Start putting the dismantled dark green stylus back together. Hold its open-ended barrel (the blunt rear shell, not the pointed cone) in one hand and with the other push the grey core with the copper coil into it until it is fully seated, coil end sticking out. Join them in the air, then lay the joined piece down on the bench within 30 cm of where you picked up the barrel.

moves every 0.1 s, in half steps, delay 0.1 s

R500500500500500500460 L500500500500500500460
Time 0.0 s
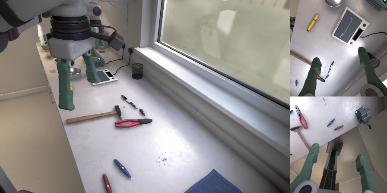C534 R467555334500600500478500403100e414519312 L432592514500600500523500597100e386533472

R498506508511518503460e496484500 L506496499500488500460
R499514523528546510460 L516490496501468497460
R504516532538564516500e509522479 L525486491501456497500
R507514530542572523500e518540470 L533486480500452500460
R508512528542574527460e521550466 L539492470498450501460
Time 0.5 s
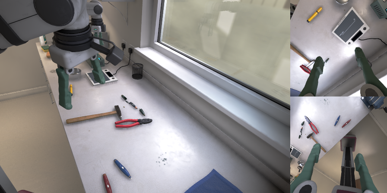C534 R467558340494596526438517424085e416522308 L437590512501600500493500600077e388538472

R509510525538574532460 L541494462498450501460
R509506520535574536460 L543494457501450502460
R508502519533572541460 L541494453501452502463
R508502514531570545466 L541496449500454500500
R512502510528570548500 L541500446502454499500
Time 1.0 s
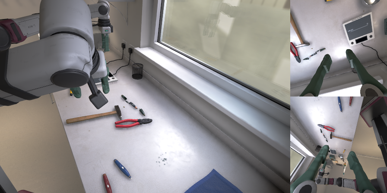C534 R470559346493580560401501487044e419536300 L449588500500600501449499586032e395546471

R514502506527568551500 L543504445501454497500
R516502505527566554500 L544508447500454496500
R517502502526564557500 L543512450499452494500
R517502502525562559500 L542516455498450492500
R519502501524560562500 L542518459495448491500
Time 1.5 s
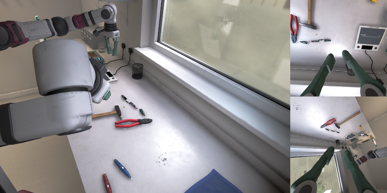C534 R474560347501560580424449540026e419548295 L461591486503600502416502555022e402554467

R520504499525560564500 L543520466494450492500
R523506497525558564500 L544520472494450492500
R525508496525556564500 L546520475494450492500
R525510496526556565500 L546522475492450493500
R527510495527554567500 L546524475492450493500
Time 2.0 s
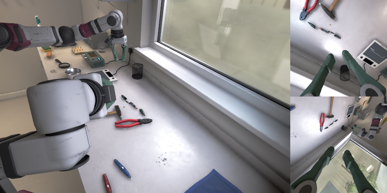C534 R481562346515545588495411546026e418559292 L473596478510599498401510509022e412562460

R528510494528554565500 L543524475494450497500
R528512494528554565500 L542524473494450501500
R530514493530554565500 L543526466493450504500
R534514491534554563500 L543528457495450507500
R528512492529542550500 L533522460499460507500
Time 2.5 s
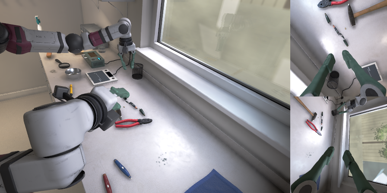C534 R489565345536536586564423505026e415568291 L485604469509600496408507461022e426565446

R513506495516522526500 L517510477
R502500499504506507500 L503502494500496500500
hold
hold
hold
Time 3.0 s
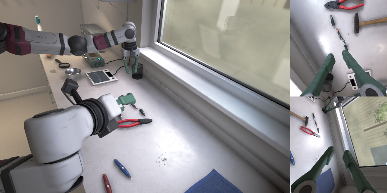C534 R491566344540534585572431494026e415570291 L487605466508600497412506453022e428565442

R518506495516522526500 L512508467503482510500
R533512489534546550500 L522514439504466516500
R541514483543554554500 L518510449504476512500
R542510480546556552500 L505502479
R537504485551556548500
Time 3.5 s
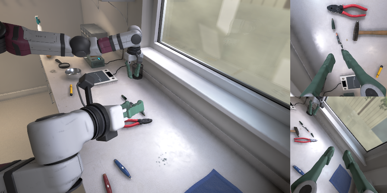C534 R500569341558530576581471449026e413575292 L491607456500600500420500440022e435562432

R533498489554556541500 L495500507
R535494486557556538500 L498500505
R537492480555554532500
R523496483537532519500
R507498492514510506500
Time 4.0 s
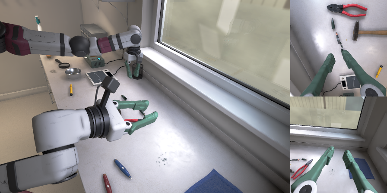C534 R508567337581520555550526417026e410580295 L490607458500600500420500440022e435562432

R501500497 L499498498
hold
hold
hold
hold
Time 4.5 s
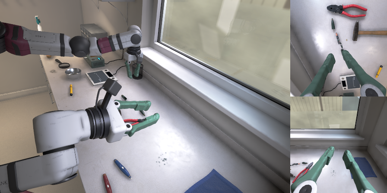C534 R508567337581520555549526417026e410580295 L490607457500600500420500440022e435562432

R499504498 L499504498
R499512498e498512501 L499512498e503508496
R500524500e500526500 L500524500e503518496
R500536500e500538500 L500536500e502534499
R500544500e498544501 L500546500500500500500e500542500
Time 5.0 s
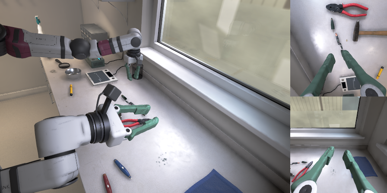C534 R508573337581520555550526417026e410585295 L490612457500600500420500440022e435567432

R500548500e498546501 L500548500e501542497
R500546500e498544501 L500546500e501542497
R500542500e500542500 L500540500e500540500
R500542500e500542500 L500542500e500542500
R500542500e500544500 L500542500e500544500
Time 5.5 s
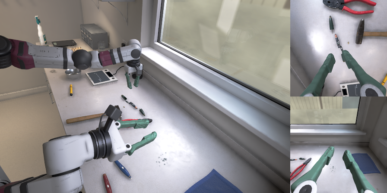C534 R508586337581520555550526417026e410598295 L490625457500600500420500440022e435579431

R500544500e500544500 L499544498e500544500
R500540500e500542500 L500542500e500542500
R499540498e500542500 L500540500e500542500
R499540498e500542500 L498538501e500542500
R499542498e498544501 L497542499e500542500
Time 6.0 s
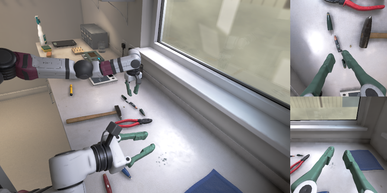C534 R509597337581520555550526417026e410610295 L490637457500600500420500440022e435591431

R500540500e498542501 L500542500e500542500
R500536500e500540500 L500536500e500540500
R500526500e504534498 L500524500e501534502
R500512500 L500512500
hold
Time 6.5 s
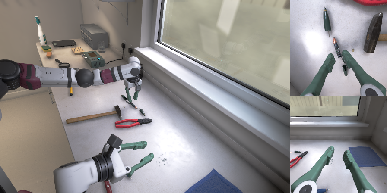C534 R509606337581520555549526417026e411619295 L490646457500600500420500440022e435600431

hold
R497502499
hold
hold
L502512499
L504530500502500499500
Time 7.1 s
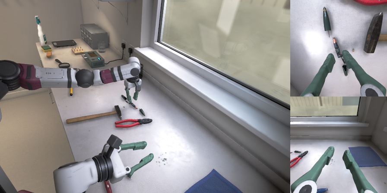C534 R509606337581520555550526417026e410619295 L490646457500600500420500440022e435600431

L504536500
L504536498502500499500
L502528499
L500520500
L498512501
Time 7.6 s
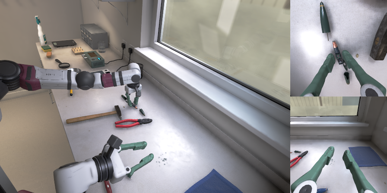C534 R509606337581520555550526417026e410619295 L491654457501600501420501440022e435602429

L500506500
L500508500
hold
hold
L500506500500500500488
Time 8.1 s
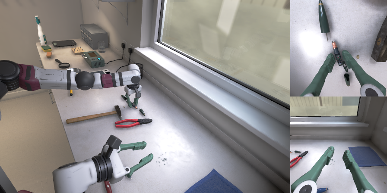C534 R508605337581520555550526417026e410619295 L491655457501600501420502440022e436601429

L500504500
L500502500
hold
R500500500
hold
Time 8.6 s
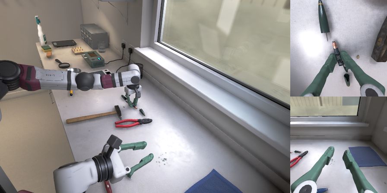C534 R508606337581520555550526417026e410619295 L491655457501600501420502440012e435603429

L500500500500500500497
hold
L500498500
L501478497497500499500
L504454491495500498500
L511438474486500494500
L519432451476502490500
L530436425467506486500
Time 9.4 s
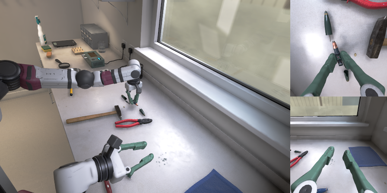C534 R508606337581520555550526417026e410619295 L493645453504600493420500440012e435599432

L538444402459508483500
L543456389457510482500
L543464382458512481500
L539470377458512481500
L533474376459512483500
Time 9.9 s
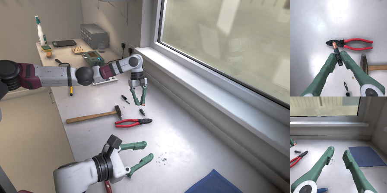C534 R508606337581520555550526417026e410619295 L504632425517589458414493449012e436597429

L530476373460512485500
L527474372461510487500
L520474372459508488500
L515474372459508490500
L510472374458506493500
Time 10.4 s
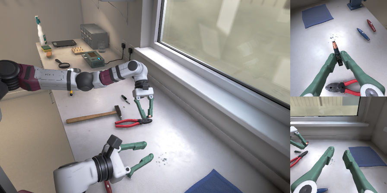C534 R509606337581520555549526417026e410619295 L511625390521565427409487462012e438601421

L505470375456504494500
L501468375455504497500
L497468379457504500500
L497472388462502502500
L498478399469500501500
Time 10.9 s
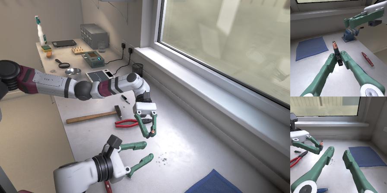C534 R508606337581520555549526417026e410619295 L511616357519532407407477473012e439606410

L501488418479500502500
L505500436489500501500
L504502466
L502502490
hold
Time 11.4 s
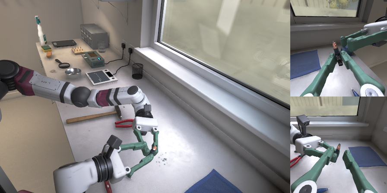C534 R509606336581520555549526417026e410619295 L512614340518519404407472477012e440605402

hold
hold
L499500498
R506502503502502499500
R518506513504502500500
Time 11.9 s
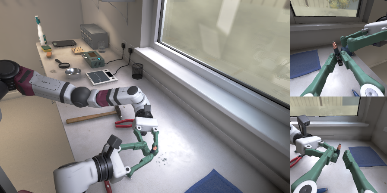C534 R509606337581520555549527417026e411618295 L512614340519519404407473477012e440605402

R526508518 L501500502498500501500
R524506519 L501500502
R518506513
R513504507
hold
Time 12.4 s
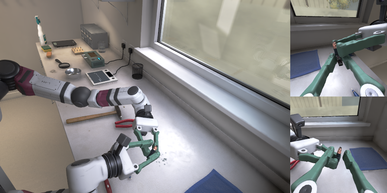C534 R515608341581519555549528417026e413613299 L512614340519519404407472477012e440605402

hold
R500500500
hold
R500500500500500500474
R498498501
hold
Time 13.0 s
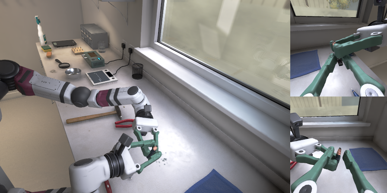C534 R515608341582519555549528417023e414613299 L512614340518519404407472477012e440605402

hold
hold
hold
hold
hold
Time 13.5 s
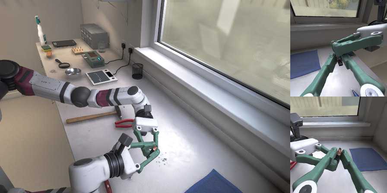C534 R515608341582519555549528417010e414613299 L512614340518519404407472477012e440605402

hold
R500500500
hold
hold
L500498500500500500515
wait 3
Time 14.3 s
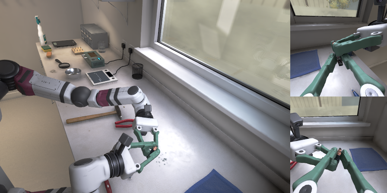C534 R515608341582519555549528417010e414612299 L512614340518519404407472477012e440605401

hold
hold
hold
hold
L497498515
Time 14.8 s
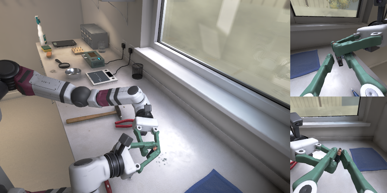C534 R515608341582519555549528417010e414612299 L512614340518519404407472477027e440605402

L493496542502500499500
L492496570505498497500
L494500590510498497500
L494508603515498499500
L495512614520498499500
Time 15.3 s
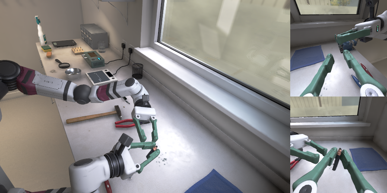C534 R515608341582519555549528417010e414612299 L510614360521526406407475473027e437609415

L493514619521498498500
L488516622524498498500
L482516623527498499500
L477516623528498501500
L474516621529498503500
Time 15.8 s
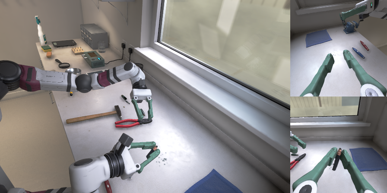C534 R515608341582519555549528417010e414612299 L507618394523547415408484466027e433604433

L469520621531496504500
L465520621534496504500
L462520620535496506500
L459522619536496508500
L457526618537494510500
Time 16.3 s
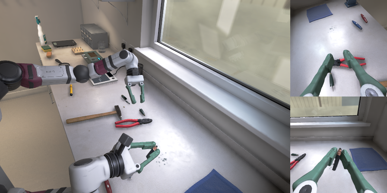C534 R515608341582519555549528417010e414612299 L497624428523572435410491458027e426600446

L455528615539494513500
L453532616542494516500
L452540614546492518500
L452548610548492522500
L454556601551492523500
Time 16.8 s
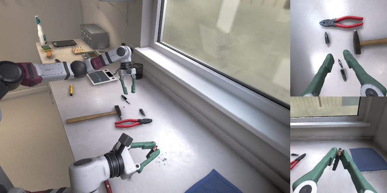C534 R515608341582519555549528417010e414612299 L484634459513595470414496449027e422599452

R500500500 L456568592554494525500
L468556567545496521500
L487528530524498510500
hold
hold
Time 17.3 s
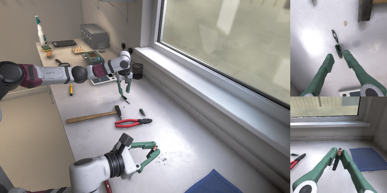C534 R515608341582519555549528417010e414613299 L477645474500600500416500446027e422605449

hold
hold
L499522498
L499540498
L499542498
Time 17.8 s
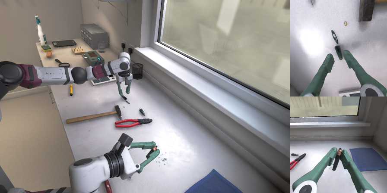C534 R515608341582519555549528417010e414613299 L477649474500600500416500446027e421607449

L500534500
L500524500
L500514500
L500508500
L500504500
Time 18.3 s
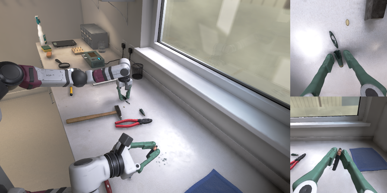C534 R515608341582519555549528417010e414612299 L477655474500600500416500446027e421610448

hold
hold
L500504500500502500473
hold
hold
L501502502500500500500
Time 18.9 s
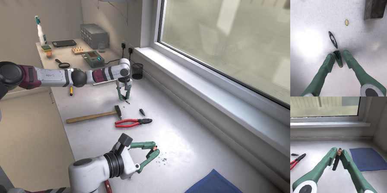C534 R515608341582519555549528417010e414613299 L476655473500600500415500447019e421610448

hold
hold
L500502500
hold
hold
hold
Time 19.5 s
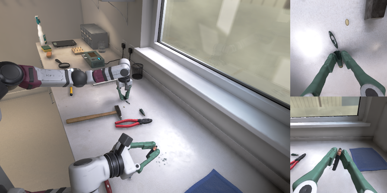C534 R515608341582519555549528417010e414612299 L477655474500600500415500447016e421610448

L501478497
L505454493498500496500
L517436477494500492500
L527432458488500486500
L542436434481502481500
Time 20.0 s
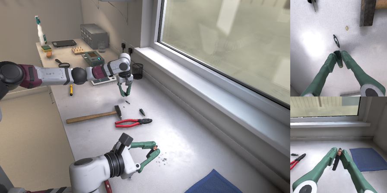C534 R515608341582519555549528417010e414613299 L480643469506600496416503446016e421605450

L550446412474506477500
L551462396470510478500
L548474386466510479500
L544484379464512483500
L540492376462512489500
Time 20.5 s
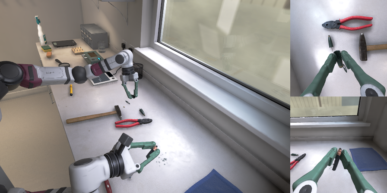C534 R515608341582519555549528417010e414613299 L494633440523592468412505452016e424605447

L535498375460512489500
L531502372461510491500
L527502372462510493500
L523502374460510494500
L521504373460508497500
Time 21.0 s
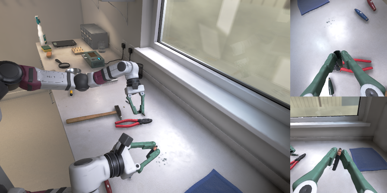C534 R515608341582519555549528417010e414612299 L502633406524573436408496461016e429611436

L516504373461506498500
L513504373462506497500
L509504373463506499500
L505506373462504502500
L501506375464502505500
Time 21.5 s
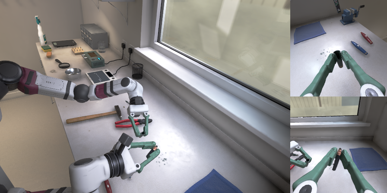C534 R515608341582519555549528417010e414612299 L505634371519545413406484471016e432617421

L499504380467500506500
L498502390472500506500
R498504501 L499494414480500504500
R496508502498500501500 L503484437486500503500
R495510503 L509476461
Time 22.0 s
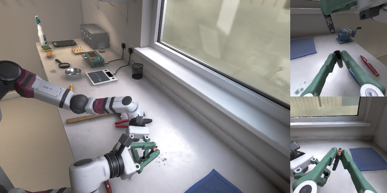C534 R515609341582519554549528417010e413613299 L505633345517524405407473476016e434619406

R495510503497500499500 L511472478
R496506502 L507482492
hold
hold
R496502502498500496500
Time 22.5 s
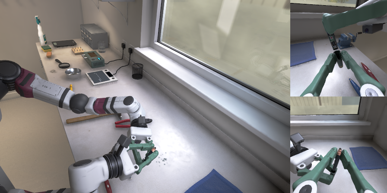C534 R514610342582520554549527417010e413614300 L507629342517524404407472476016e436616404

R494504501498500492500
R494508501
R496508500
R496508502
R496508502
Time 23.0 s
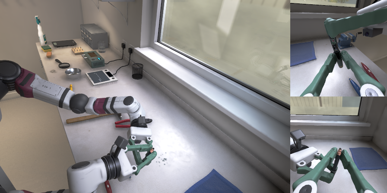C534 R513612342582517554550524417010e411618300 L507629342517524404407472476016e436616404

hold
hold
hold
R498504501
R496508502499500498500
R496508502
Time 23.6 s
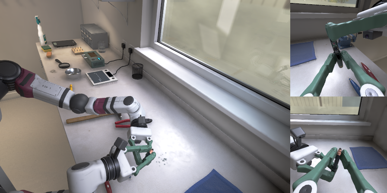C534 R512614342582517554550524417010e410619300 L507629342517524404407472476016e436616404

R496508502
R498508501
R497508499
hold
R498506501
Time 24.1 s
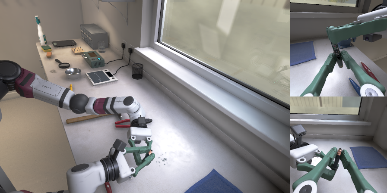C534 R512615343583516554550523417010e410620301 L507629342517524404407472476016e436616404

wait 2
R499498498
R501494497
R501494497
R501498497
R500502500
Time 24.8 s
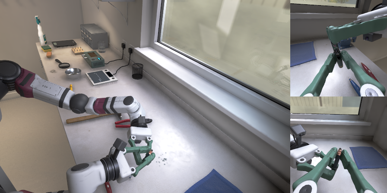C534 R512614342582517554550523417010e410619300 L507629342517524404407472477016e436616404

R498504501
R498506501
R498508501
hold
hold
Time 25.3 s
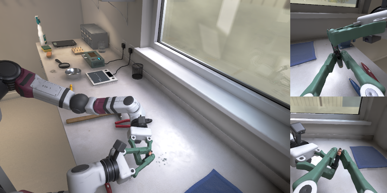C534 R512616342582517554550524417010e410620301 L507629342517524404407472476016e436616404

hold
R496504500
R496508500
R496510502
R496510502
R496510502
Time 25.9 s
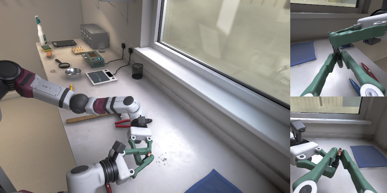C534 R511617343582517554550524417010e409622301 L507629342517524404407472476016e436616404

R496510502
R496514500
R496516500
R494518501499500503500 L501492497497498499500
R494520501
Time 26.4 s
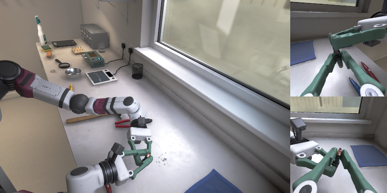C534 R511619343583516554550523416010e408623302 L507630342517525405407472476016e435617404

R495518503 L504488498
hold
hold
hold
R494518501
R492522502
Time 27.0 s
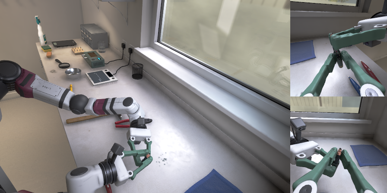C534 R511619343583516553549523416010e408624302 L506631342517525405407472476016e435617404

R492524502
R493524504
R493524504
hold
R494520501
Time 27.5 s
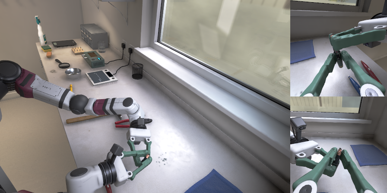C534 R510620343583515553549523416010e407624302 L506631342517525405407472476016e435617404

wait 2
R496514500
R497508499
R497504499
R500500500
R500496500
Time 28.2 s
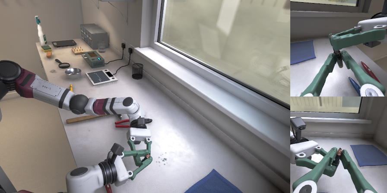C534 R511619343583516553549523416010e408623302 L507630342517524405407472476016e435617404

R502494499
R502494499
R499494498
R499496498
R500496500
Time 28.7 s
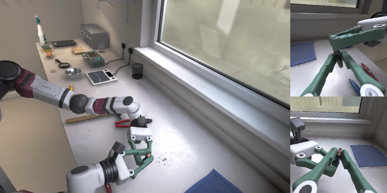C534 R511618343583517554549523416010e409622301 L507629342518523404407472476016e435616404

hold
hold
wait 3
R497496499
hold
hold
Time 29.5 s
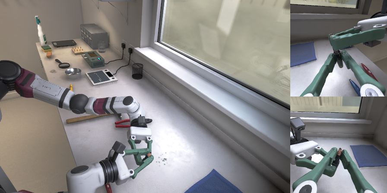C534 R511617343583517554549523416010e409622301 L507628341518523404407472476016e435616404

R500498500500500500518
hold
hold
hold
hold
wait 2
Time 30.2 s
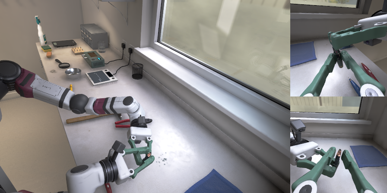C534 R511617343583517554549523416026e409622301 L507629342518523404407472476016e435616404

hold
R494498497
R472488481
R449478464 L498498505
R438476456 L495494532502500499500
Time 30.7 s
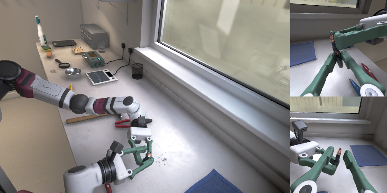C534 R507616340583517553549523416028e405627297 L507629342518523404407472476016e435616404

R440478460 L492492566506500499500
R461486478 L491494593509498500500
L490496609511496499500
L489500615515496499500
L484502618520498499500
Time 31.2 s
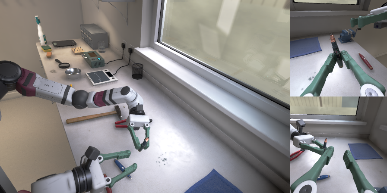C534 R497612333583517553549523416028e401632293 L505628364520531407407475471016e431619422

L475502615523498501500
L468502615526498502500
L461502614528498501500
L456504612529500503500
L450506611532500505500
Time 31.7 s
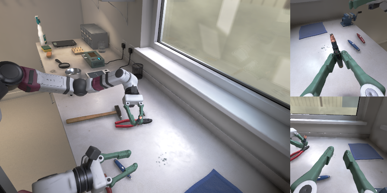C534 R497612333583517554550523416028e401632293 L497628396523552418408483464016e422614444

L445504609535500506500
L437504606537500510500
L433504604540502511500
L429504601542502511500
L425504601543502513500
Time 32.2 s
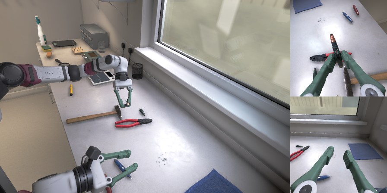C534 R497612333583517554550523416028e401632293 L480630426518579441409490459016e409603461

L422504601545504517500
L421506599548506517500
L424512600548508517500
L431520600545508517500
L445534600540510511500
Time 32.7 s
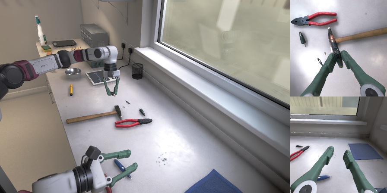C534 R497612333583517554550523416028e401632293 L459632453503598480409495460016e395589471

L460548594533512507500
L475560577522510504500
L489566556513508500500
L497564533508506498500
L500556513
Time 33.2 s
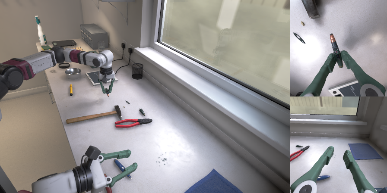C534 R497612333583517554549523416028e401632293 L451647473498600502406499467016e389594472

L500540504
L500526500501500497500
L499514498
hold
hold
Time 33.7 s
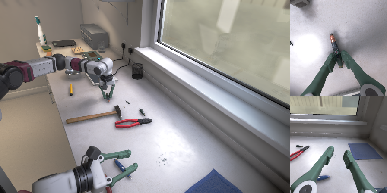C534 R497612333583517554549523416028e401632293 L451655474499600503405500468016e389600472

hold
hold
hold
R502500499
hold
hold
hold
L500500500500500500512
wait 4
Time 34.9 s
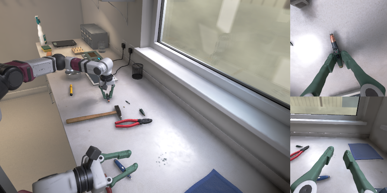C534 R497612333583517554549523416028e401632293 L451655474499600503405500468021e389599472

hold
L497492499
L497474499
L500454500
R499500498 L500440500
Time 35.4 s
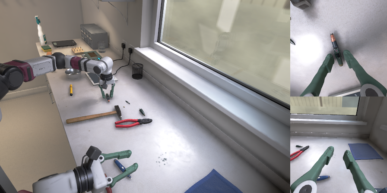C534 R497612333583517554549523416028e401632293 L451651474499600503405500468028e389594473

L500430500
L500424500
L500438500
L500470500
hold
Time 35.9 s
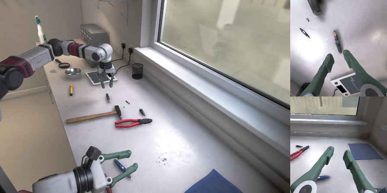C534 R497612333583517554549523416028e401632293 L451634474500600503405501468028e389578472

hold
hold
hold
hold
hold
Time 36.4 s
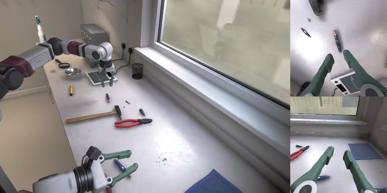C534 R497612333583517554549523416028e401632293 L451634474499600503405500468028e389578472

hold
hold
hold
R500500500
hold
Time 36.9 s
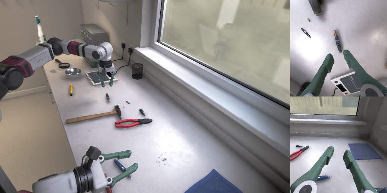C534 R497612333583517554549523416028e401632293 L451634474499600503405500468028e389578472

hold
hold
hold
hold
hold
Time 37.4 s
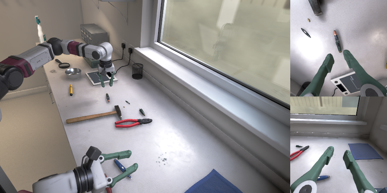C534 R498612333583517554549523416028e401632293 L451634474499600503405500468028e389578472

done
